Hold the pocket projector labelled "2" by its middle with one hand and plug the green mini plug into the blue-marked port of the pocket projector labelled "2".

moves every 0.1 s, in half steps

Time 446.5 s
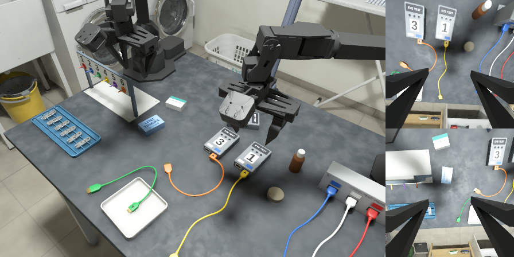C545 R463595394500600501580501440066 L531604348501600500580499440066

R500486500496500499500 L500480500501500506500
R526492506494510495500 L500478497500522510500
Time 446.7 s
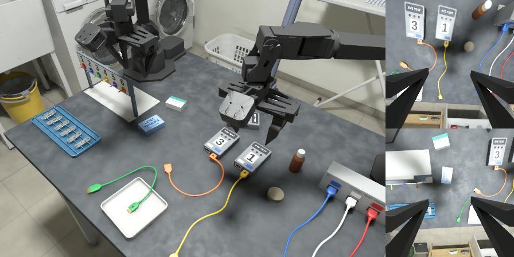C545 R463595394500600501580501440066 L531604348501600500580499440066

R564500513490526487500 L499474494499558517500
R602514520489540478500 L499476492497590523500
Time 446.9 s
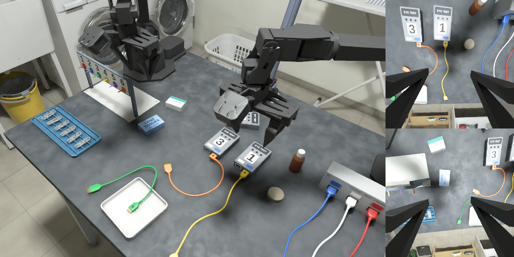C545 R467597395503600501575499434066 L530606348500600500568500427066

R622520524489546473500 L500476490494608526500
R630524527490548471500 L502476488492612529500
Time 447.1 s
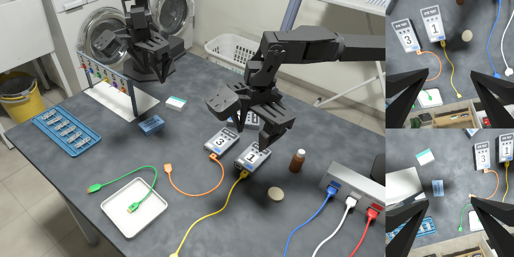C545 R477600396509600499565493424066 L530606348495600500543502410066

R632528527493550471500 L500482490489614527500
R635538527497550472500 L499484489486614527500
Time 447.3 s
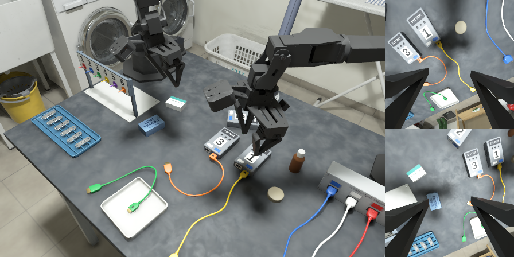C545 R484604398514599497556490418066 L530607347491600500520502402066

R635548524503550471500 L499486489484614526500
R633554523505548471500 L497486487482614526500
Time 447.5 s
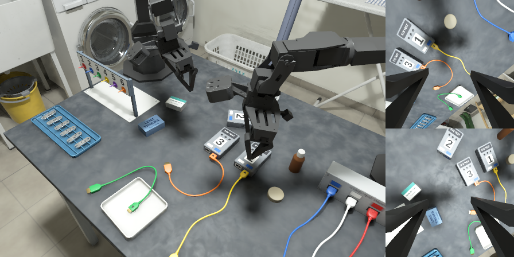C545 R497609400522597495539487409066 L529609346486599500479497402066

R630558520508548471500 L497488487479612526500
R627566520510546472500 L497488487476612527500
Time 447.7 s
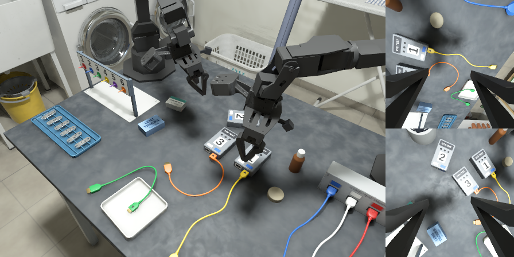C545 R504612401527596494529486405066 L529611346483598500457493410066

R626568522511546473500 L496488489473612527500
R625570523511544473500 L496488489469612526500
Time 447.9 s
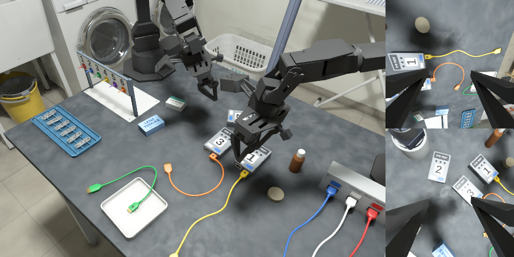C545 R516619402534594493512488401066 L529613345477597500426483435066

R625574523513544472500 L496490489467610525500
R622578524514542473500 L496492489464610525500
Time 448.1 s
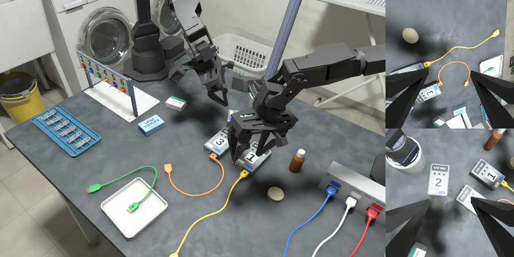C545 R523623404539592492503490401066 L528615344474596500414476455066

R618580523514542473500 L497494487464608525500
R594566517513532477500 L496496489462608526500
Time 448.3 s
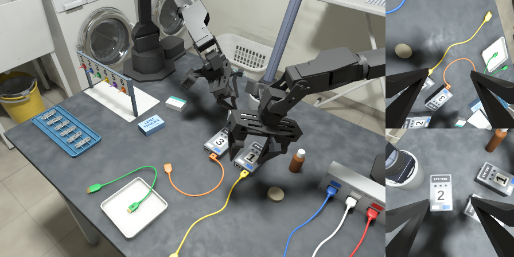C545 R534631406545589490488495401066 L528617343469595500405469495066

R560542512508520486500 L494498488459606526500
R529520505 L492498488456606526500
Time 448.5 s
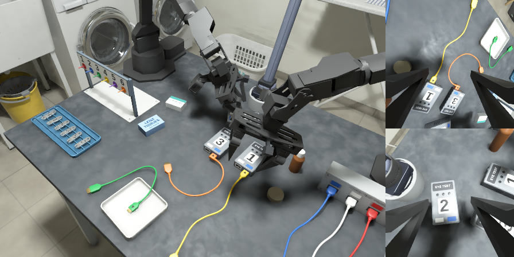C545 R538634406548587490483498401066 L528620343464593500410465527066

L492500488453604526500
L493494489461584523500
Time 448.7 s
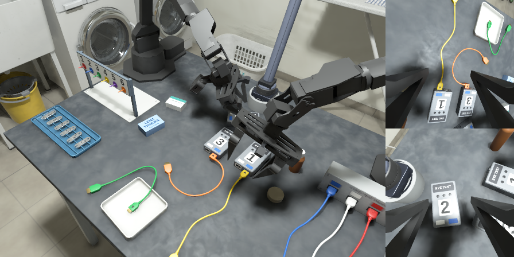C545 R539635407548587490482499402066 L527623342460592500424467556066

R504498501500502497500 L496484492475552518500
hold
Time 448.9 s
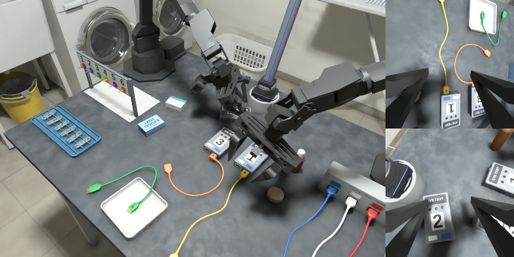C545 R539635407548587490482499402066 L527624341458591500434469568066

hold
R499496504500500500500
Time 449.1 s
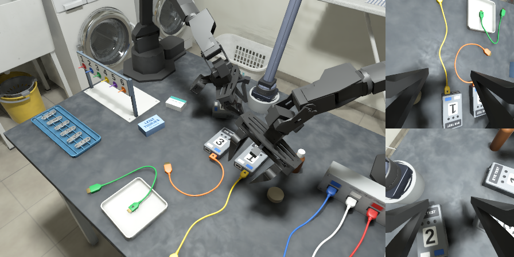C545 R539635407549587490482499402066 L527624341458591500435469569066

R483492525497492507500
R465488546495486516500
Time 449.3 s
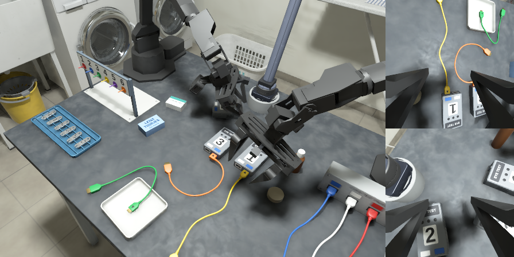C545 R539636407548587491482499402066 L527624341458591500435469569066

R455492562494480521500
R457490563492480519500
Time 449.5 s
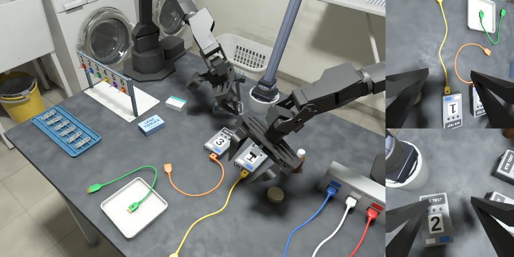C545 R534638413541591493489498401066 L527624341458591500435469569066

R462502557493482515500
R467512548494484513500
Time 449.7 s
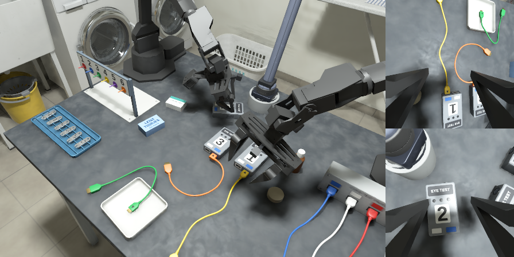C545 R531640418536593495493498400066 L527624341458591500435469569066

R479506532494488508500
hold
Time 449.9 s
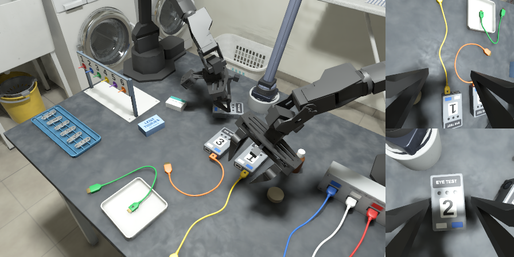C545 R529642420533594496496498400066 L527624341458591500435469569066

R499482504
hold
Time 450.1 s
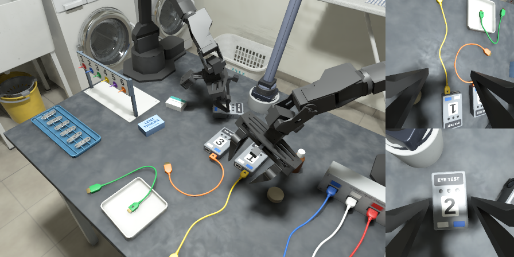C545 R528643421532595497497497400066 L527624341458591500435469569066

R503478497
R503496500497500497500
R503516503500500500500
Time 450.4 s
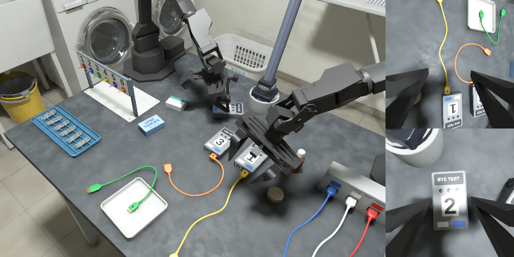C545 R528643421532595496497497400066 L527624341458591500435469569066

R503532503
R500546503
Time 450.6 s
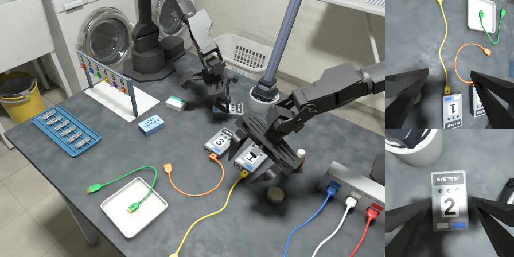C545 R529645421532595496497497400066 L527624341458591500435469569066

R500536503
R500522503
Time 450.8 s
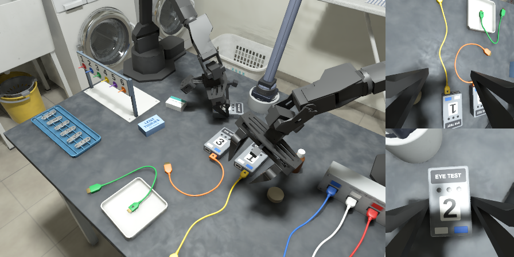C545 R529648421532595497498497400066 L527624341458591500435469569066

hold
R500502500500500500500
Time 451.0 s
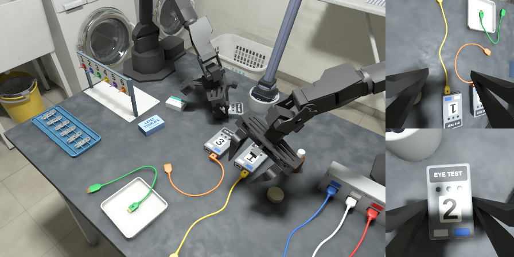C545 R528649421532595497497498400066 L527624341458591500435469569066

hold
hold
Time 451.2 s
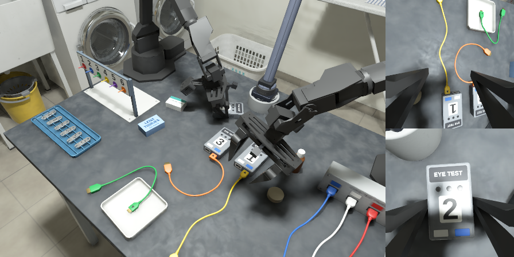C545 R528649421532595497497498400066 L527624341458591500435469569066

R500500500500500500460
R500498500500500500460
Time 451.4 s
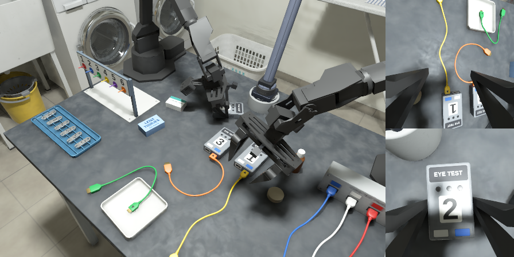C545 R528650421532595497497498400060 L527624341458591500435469569066

R501498498500500500460
R501498498500500500490
R501498498500500500490
R501498498500500500490
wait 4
R494464488497498497500
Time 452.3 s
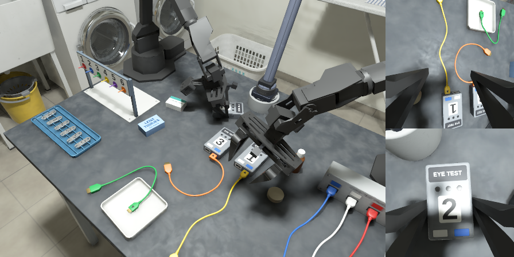C545 R528650421532595497497498400059 L527624341458591500435469569066

R486434473494496495500
R465414454492492494500
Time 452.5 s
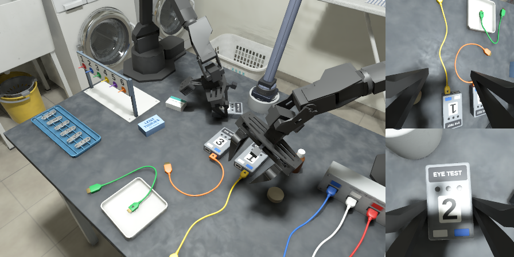C545 R528649421531595498498499400059 L527624341458591500435469569066

R451402433489490491500
R439408420491488492500
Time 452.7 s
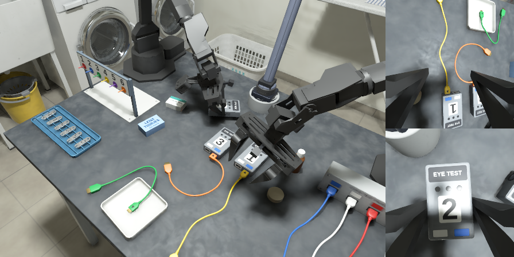C545 R524644418531595499501499400059 L527624341457591500435469569066

R430420418494488495500
R427426418495486496500
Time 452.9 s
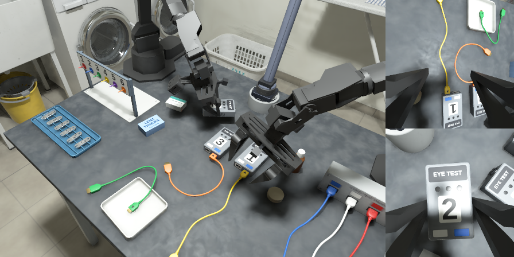C545 R518640413532595501505499400059 L527624341457591500435469569066

R425432421497486497500
R426438423497486497500
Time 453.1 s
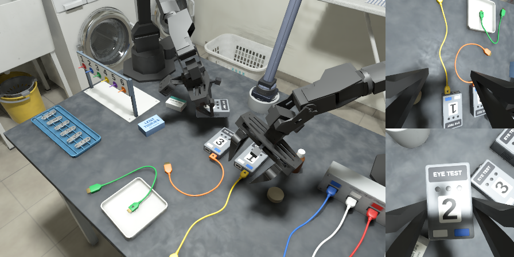C545 R512636407532595502510499400059 L527624341457591500435469569066

R426452425497488497500
R430478428498488496500
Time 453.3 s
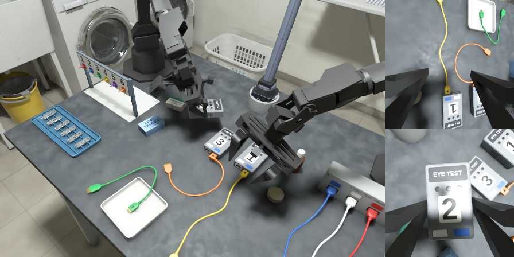C545 R507633402532595503513499401059 L527624341457591500435469569066

R434504432498488496500
R439534433498490496500
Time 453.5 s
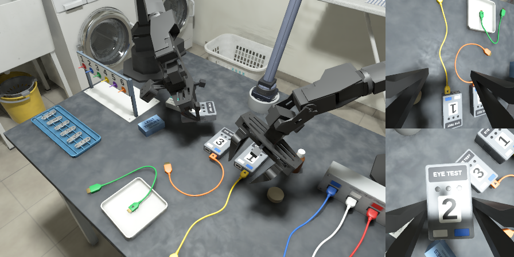C545 R501633398532594505517499402059 L527624341457591500435469569066

R443552434498492496500
R449560439497492497500
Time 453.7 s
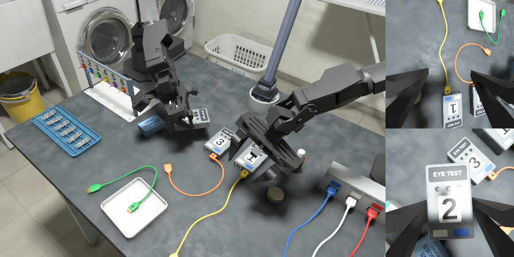C545 R496637393533594506520500402059 L527624341457591500435469569066

R458558443497494497500
R470548461
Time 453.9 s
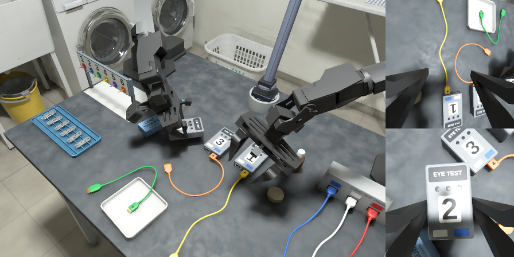C545 R493643390533594508523500403059 L527624341457591500435469569066

R482538475
R491522485497500497500
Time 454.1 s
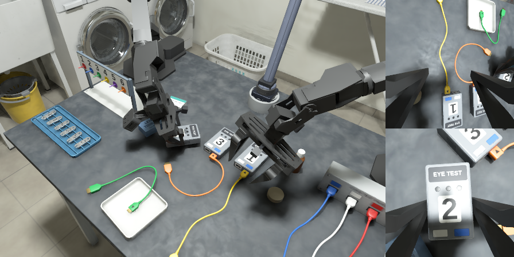C545 R491646389533594508524500403059 L527624341457591500435469569066

hold
hold
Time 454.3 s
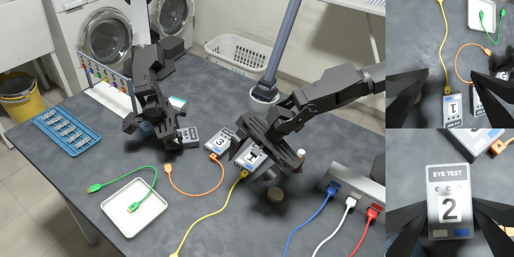C545 R490649388533594508524500403059 L527624341457591500435469569066

hold
R502492491497502497510
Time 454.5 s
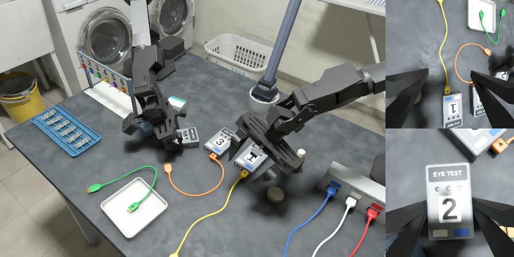C545 R490649388533594508524500403059 L527624341457591500435469569066

hold
hold
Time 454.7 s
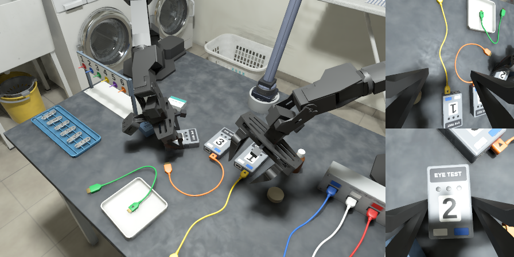C545 R490649388533594508523500403066 L527624341457591500435469569066

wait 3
R503462490494500498500
R504434488491500495500
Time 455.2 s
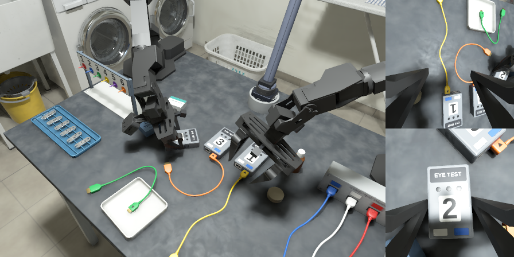C545 R490649388534594508523500403066 L527624341457590500435469569066

R504410488
R504392483487500497500 L492470504498502509500
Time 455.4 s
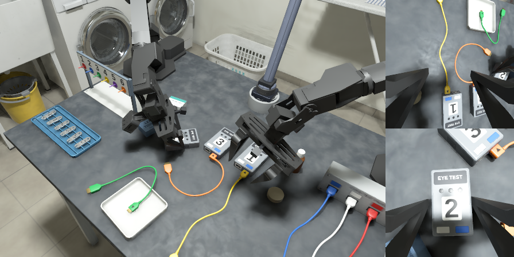C545 R491645388534593510524501403066 L527624341457590500435469569066

R495396468483496505500 L468488533492512509500
R483414451480490515500 L439508566485524509500
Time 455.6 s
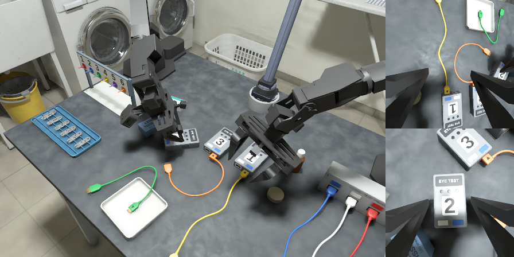C545 R490640387533594508524500403066 L526624343456590500437470571066

R470432422473478527500 L414518600478534508500
R459446395466470536500 L403524617475540508500
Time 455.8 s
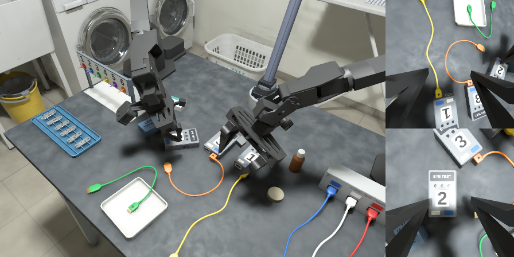C545 R488637383528596506528497404066 L522626348456590499442472576066

R449464375464464545500 L399518622475542508500
R443478367466462549500 L398514623474542510500
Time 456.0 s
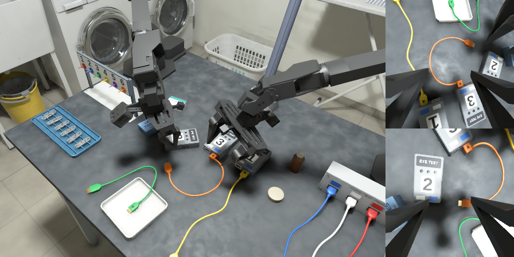C545 R483634372514599497540492409066 L513629359454589498453478586066

R440482364467462553500 L402516622472542509500
R437484365469462555500 L405520621472542509500
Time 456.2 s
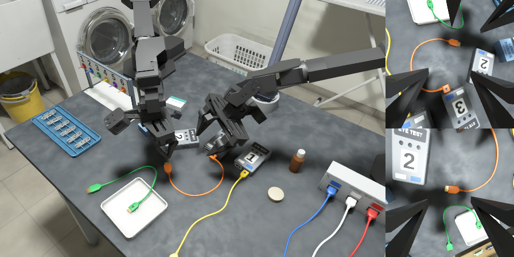C545 R478634362500599490550491414066 L506632368453588496463484592066

R437488365471462556500 L406520620472542506500
R437494365472464557500 L410518612474540507500
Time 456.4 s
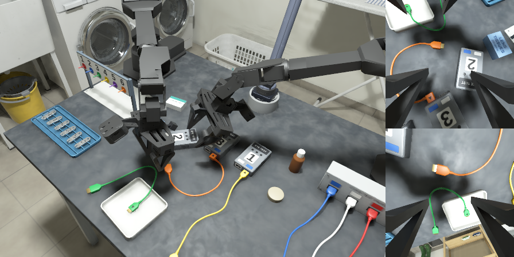C545 R473634352487598482560493420066 L499635377452587495474491596066

R440504367476464558500 L432508584481528505500
R445512374479468555500
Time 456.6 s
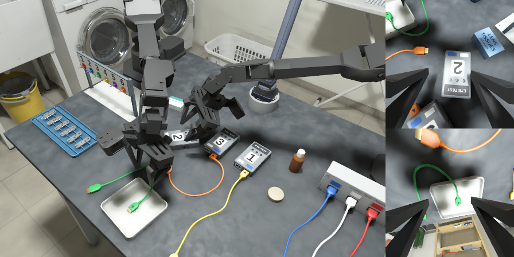C545 R469635342475593475568499427066 L494637384451587494482496598066

R462510407485476542500
R478500444
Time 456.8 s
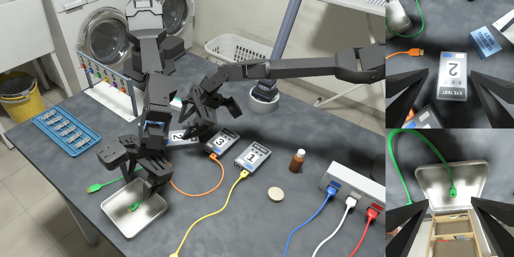C545 R466638337467590471572504431066 L493638385451587494483497598066

L491480505501502506500
R498480486493498505500 L491480505
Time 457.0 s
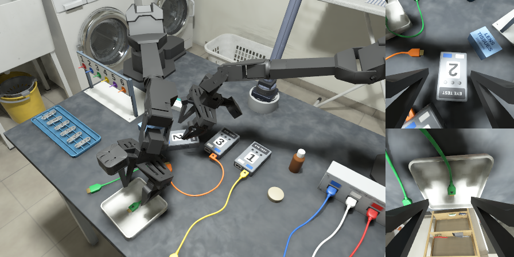C545 R464639334464588470573506432066 L493637385451587494483497598066

hold
hold
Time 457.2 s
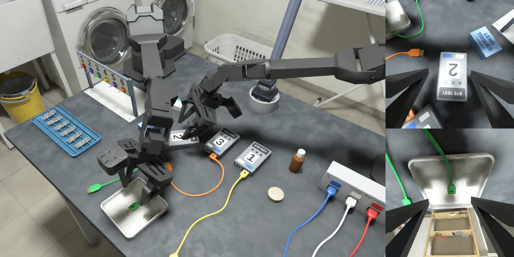C545 R464639334464588469573507432066 L493637385451587494483497599066

R498500483494500498464 L488506511503500505500
R494518475495500496500 L489530517505500504500
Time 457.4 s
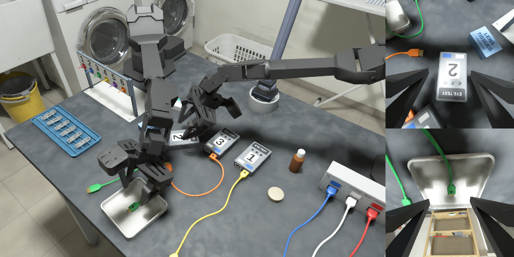C545 R464640334464588469573507432059 L493639385451587494483497598066

R494520475 L489532517
R493508479495500496500
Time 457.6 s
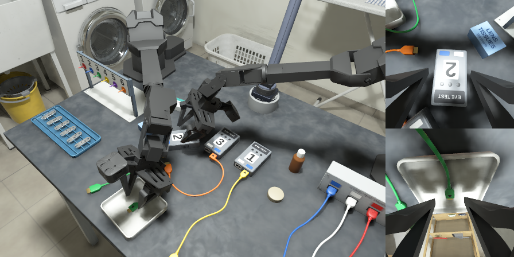C545 R464643333464588470573506432045 L492642386451587495483496598066

L495502509
hold
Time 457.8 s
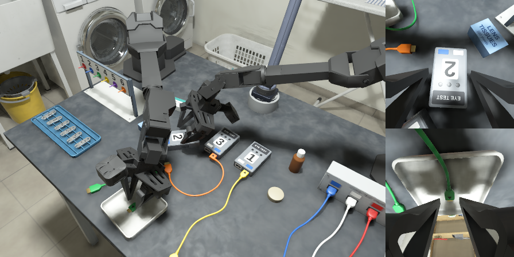C545 R464644332465589470573506432030 L492643386451587495483496598066

hold
hold
R499488492 L496498505
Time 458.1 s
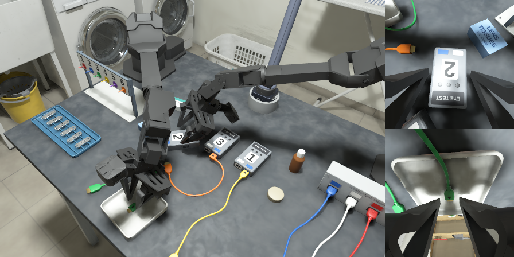C545 R464644332465589470573506432030 L492643386451587495483496598066

R499496494496500499500 L498508506
R499504494497502497500 L496520505
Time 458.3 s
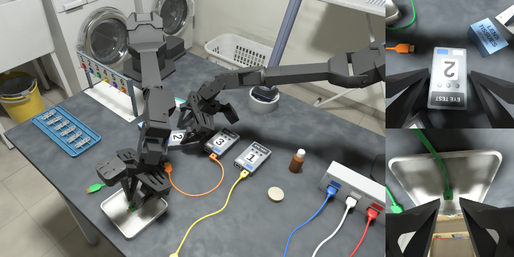C545 R464644332465589469573505432030 L492645386451587495483495598066

R498508496 L496526505
R498506496 L496520505
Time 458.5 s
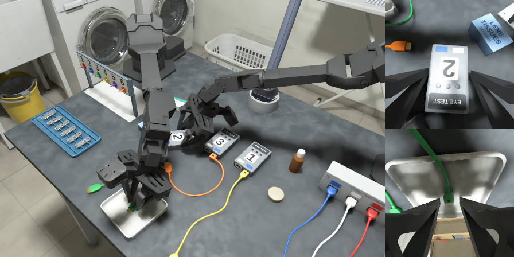C545 R464646332465589470573505432030 L492647386450587495483495598066

L496510505
hold
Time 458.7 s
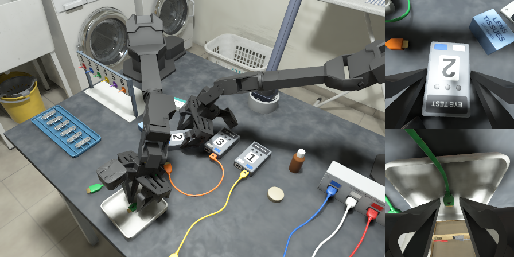C545 R464647332466589470573505432030 L492649387451587495483495598066

hold
R499486494496500499470 L497492503500500503460
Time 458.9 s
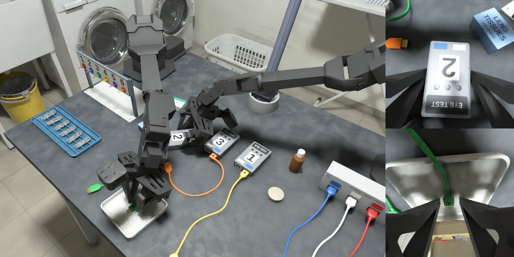C545 R464647332466589470573505432030 L492649387451587495483495598066

L497490503500500503460
L497490503500500503460
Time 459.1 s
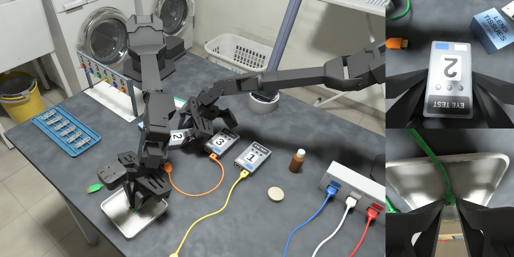C545 R464647332466589470573505432016 L492649386451587495483495598060

L499490504500500503490
L499490504500500503490
L499490504500502503490
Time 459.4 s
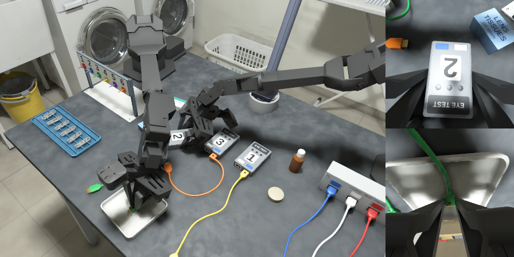C545 R464647332466589470573505432016 L492649386450587495483496598059

hold
hold
L499490504
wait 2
R500434497496494499500
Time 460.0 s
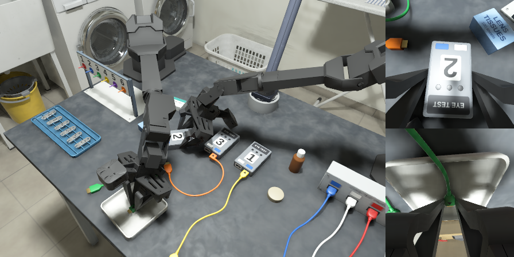C545 R464647332466589470573505432016 L492649387450587495483496598059

R501392498496484499500
R502380517505462497500
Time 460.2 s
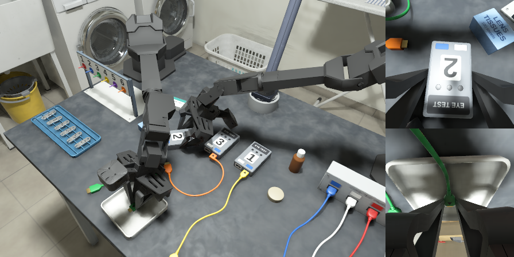C545 R464646333467590472576508436016 L492649387450587495483496598059

R502378532514440496500
R500396548521420493500
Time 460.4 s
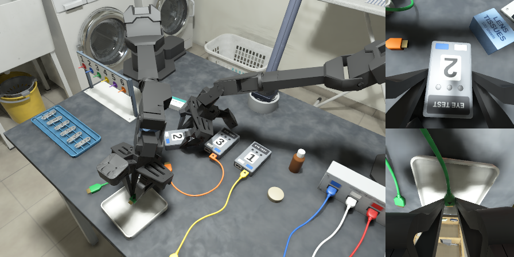C545 R465641336473592473586511451016 L492649387450587495483496598059

R500422561526408493500
R500436567525398492500
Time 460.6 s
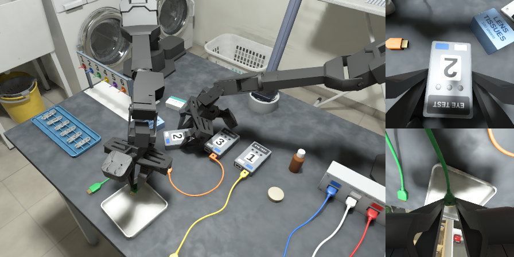C545 R465639341481595477596514477016 L492649387450587495483496598059

R500440570520394488500
R502440574515390484500
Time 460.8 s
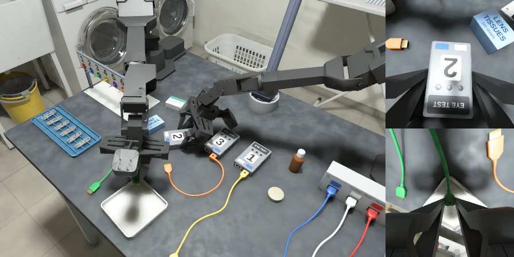C545 R465639347490598482599511508016 L492649387450587495483496598059

R501440575512388482500
R503444577506388479500
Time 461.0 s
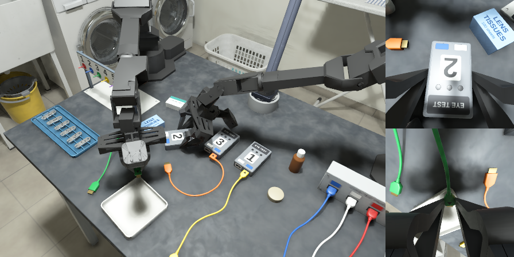C545 R465639353501599486592505539016 L492649387450587495483496598059

R503448577500388477500
R503456577496390473500
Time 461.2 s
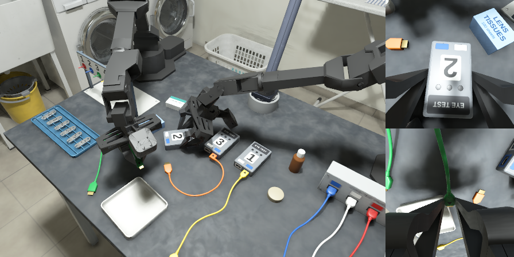C545 R465638358508599490580500560016 L492649387450587495483496598059

R503464577491390472500
R504470575487390469500
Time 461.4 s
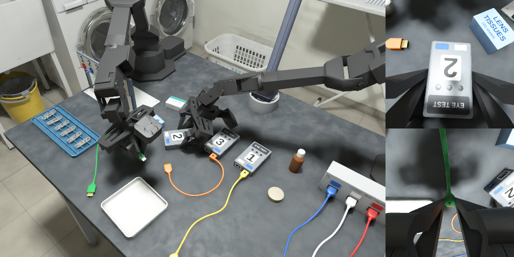C545 R466639366520598496551493586016 L492649387450587495483496598059

R504476572481392467500
R506478569476400466500
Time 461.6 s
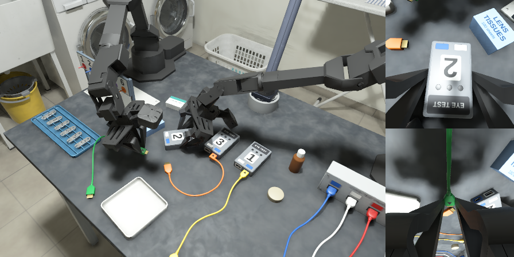C545 R466640372530595501521492597016 L492649387450587495483496598059

R508480563475410467500
R514480553475428470500
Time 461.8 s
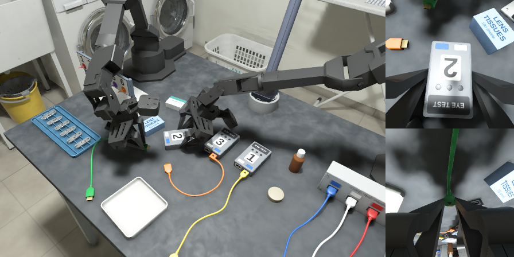C545 R467642377538592505495496600016 L492649387450587495483496598059

R521482540479444475500
R531488528
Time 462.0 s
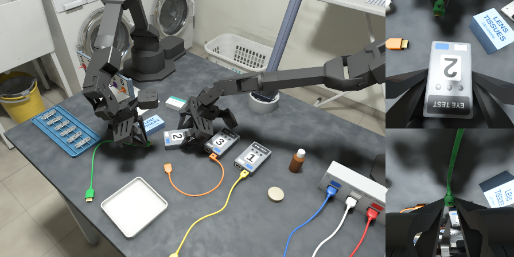C545 R468643380543590508480501598016 L492649387450587495483496598059

R537494517489484491500
R533490506493494497500
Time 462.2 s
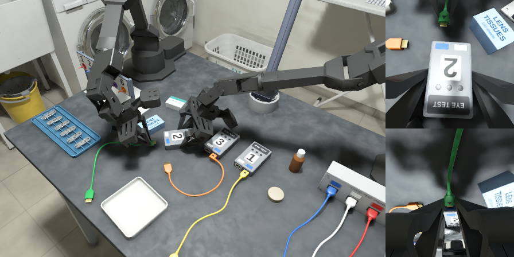C545 R471645382545589509477501597016 L492649387450587495483496598059

R524482499
hold
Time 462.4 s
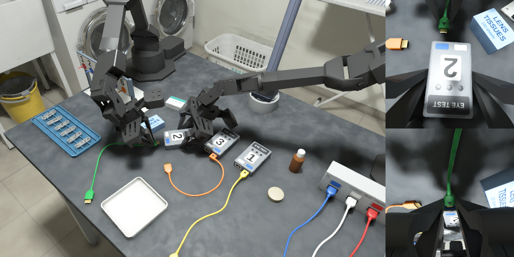C545 R472645382545589509476502597016 L492649387450587495483496598059

hold
hold
R508474493490500502500
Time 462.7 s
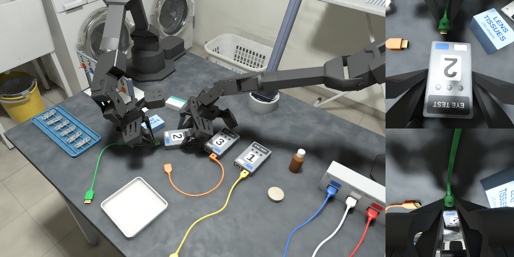C545 R473645383545589509476502597016 L492649387450587495483496598059

R511472493489500504500
R513474493488500508500
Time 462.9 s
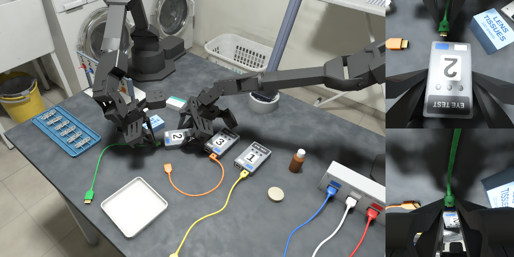C545 R473646383544589509476502597016 L492649387450587495483496598059

R515474494488500508500
R512472492
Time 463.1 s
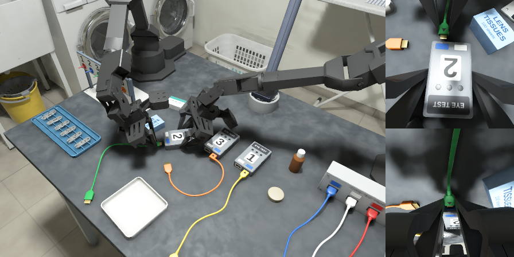C545 R474647383542590508476502597016 L492649387450587495483496598059

hold
hold
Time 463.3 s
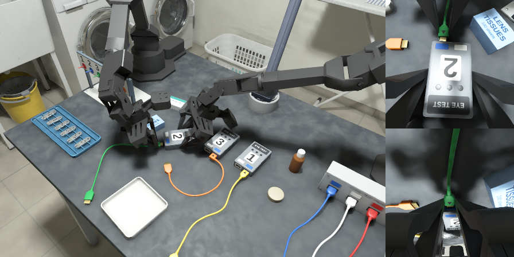C545 R475647383541591508476502597016 L492649387450587495483496598059

R503468493
hold
R505468494490500502500
R509468495
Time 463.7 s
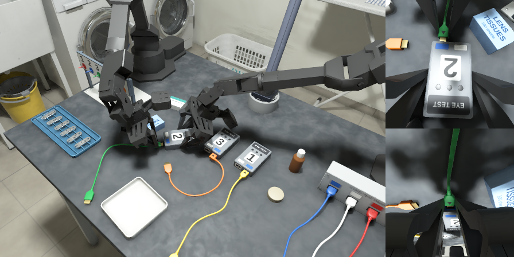C545 R475647383541591508476502597016 L492649387450587495483496598059

R512468494
R512468494
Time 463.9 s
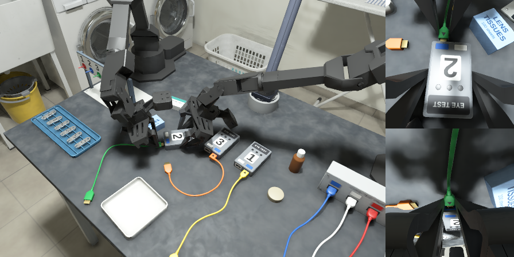C545 R476647383540591508476502597016 L492649387450587495483496598059

hold
hold
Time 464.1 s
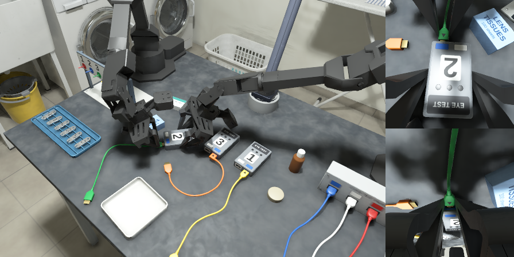C545 R476647383540591508476502597016 L492649387450587495483496598059

R517466495490498500500 L494486498500500503500
R527466496491496498500 L489482494501500506500
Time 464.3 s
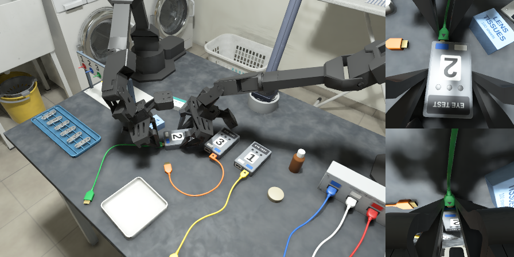C545 R476647383540591508476502597016 L492649387450587495483496598059

R535466498493496497500 L486478489499500507500
R541466500494494495500 L483472483500498510500
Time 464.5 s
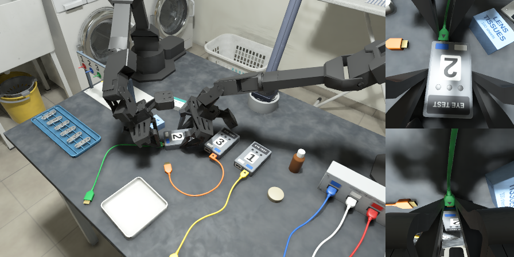C545 R476647383540591508476502597016 L492649387450587495483496598059

R549466503 L481468482
R556466504495492493500 L479464478501498511500
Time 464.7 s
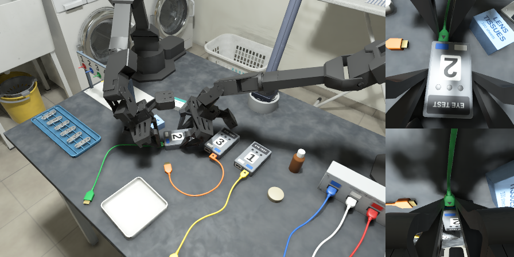C545 R477647383540591508476502597016 L492649386450586495483495598059

R559464506 L478462477
R562464506 L476460476500498513500
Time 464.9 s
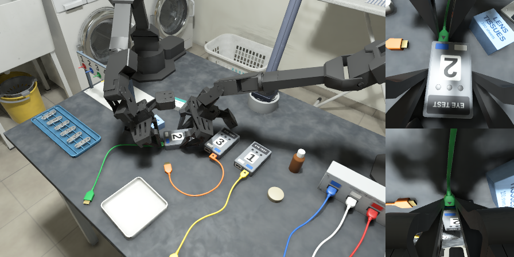C545 R477647383540591508476502597016 L492649387450586495483495598059

R562464506
hold
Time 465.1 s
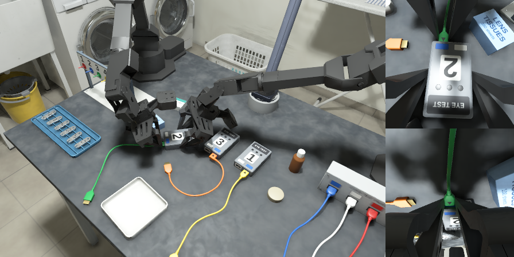C545 R478647383540591508476502597016 L491649387450586495483495598059

hold
R541464500492494494500 L484470482501500508500
R527466496493496497500 L490478490501500506500
R512472492491498498500 L495484496500500503500
R500478490493500499500 L499490502499502502500
R496480489 L501492506500502500500
R494480488
R499480489 L500490503
R503480490 L499490502
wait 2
R503480490493500499524 L499490502499500502510
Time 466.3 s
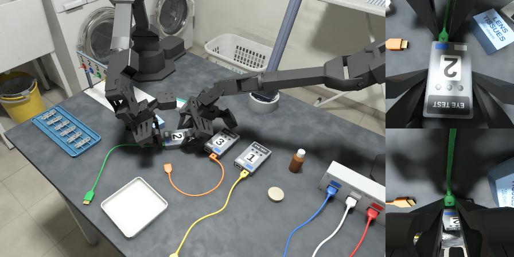C545 R478647383540591508476502597016 L491649387450586495483496598059

hold
hold
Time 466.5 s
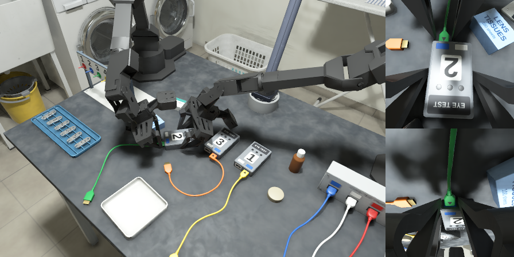C545 R478647383540592508476502597031 L492649386450586495483496598066

hold
hold
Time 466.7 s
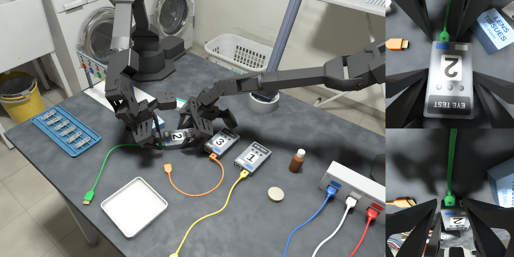C545 R478647383540592508476502597040 L492649386450586495483496598066

hold
L497488503502500501500
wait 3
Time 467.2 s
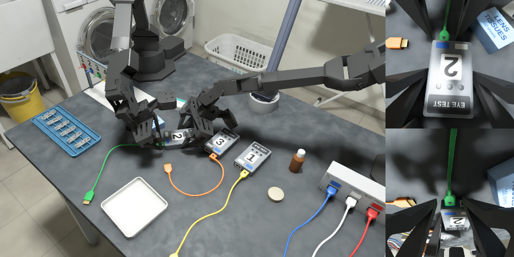C545 R478647383540592508476502597040 L492649386450587495483496598066

hold
R502460488492500501500 L492452504501502508500
R501440486489500501500 L489418507503502513500
R500422487 L489396507
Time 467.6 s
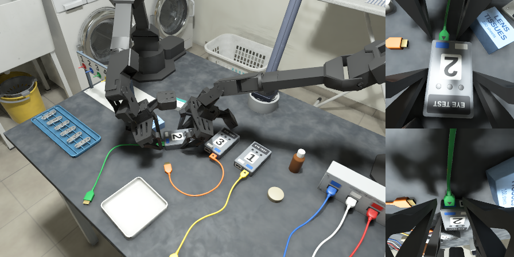C545 R477647383539592509476501597040 L492649386450587495483496598066

R498402486 L492376507
R490388490 L503360505
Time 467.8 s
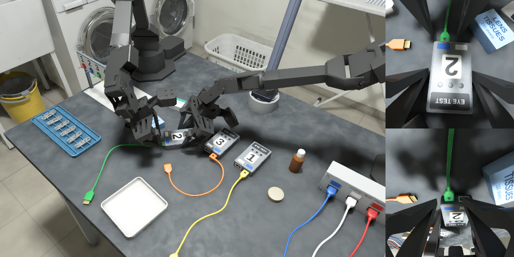C545 R477644383539592508476502597040 L492647386451587495483497598066

R478378495 L517354504504502514500
R463370501 L537348499
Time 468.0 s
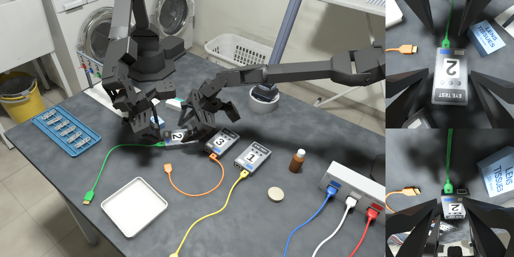C545 R477638384539592508475502597040 L493640386450586495483496598066

R449366505 L553352494
R443364508 L564350490
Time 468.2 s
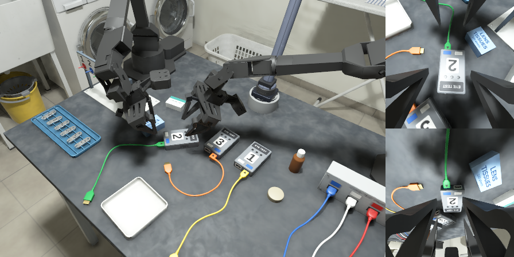C545 R473631385539592508475502597040 L497633386450586495484496599066

R442368512 L567356490504502508500
R455390508 L555380493
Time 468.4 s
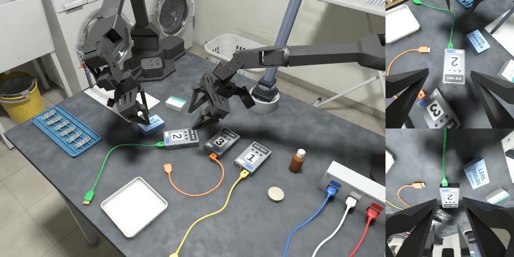C545 R469624386539592508476502597040 L502626385450586496484496599066

R472418503489500501500 L534408496
hold
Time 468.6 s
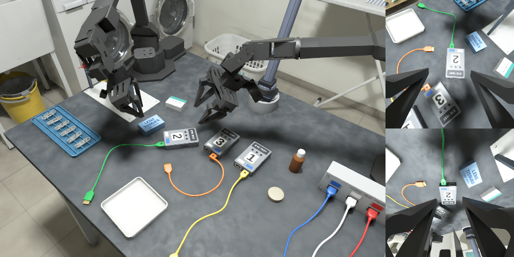C545 R466619387539592508476502597040 L505621384450586496484495599066

R495456496
hold
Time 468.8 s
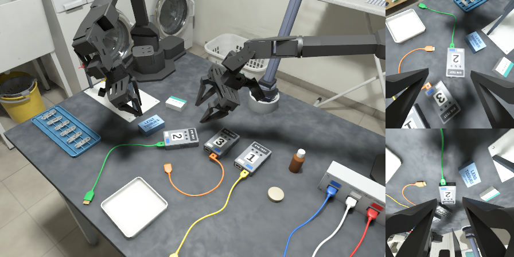C545 R466618387539592508476502597040 L505620384450586496484495599066

hold
hold
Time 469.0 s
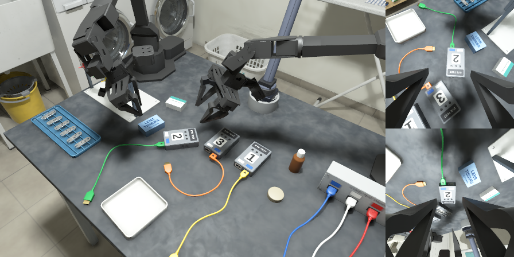C545 R466618387539592508476502597040 L505621384450586496484495599066

hold
hold
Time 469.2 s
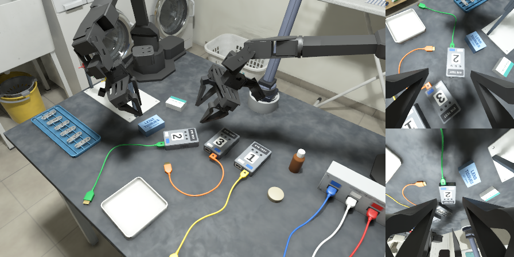C545 R466618387539592508476502597040 L505621384450586496484495599066

hold
hold
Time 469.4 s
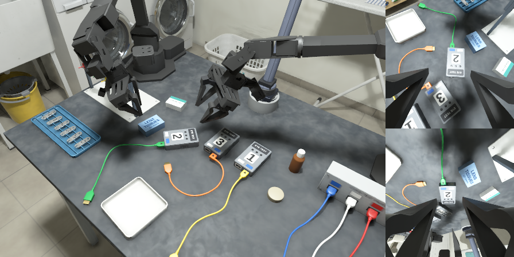C545 R466618387539592508476502597040 L505621384450586496484495599066

done
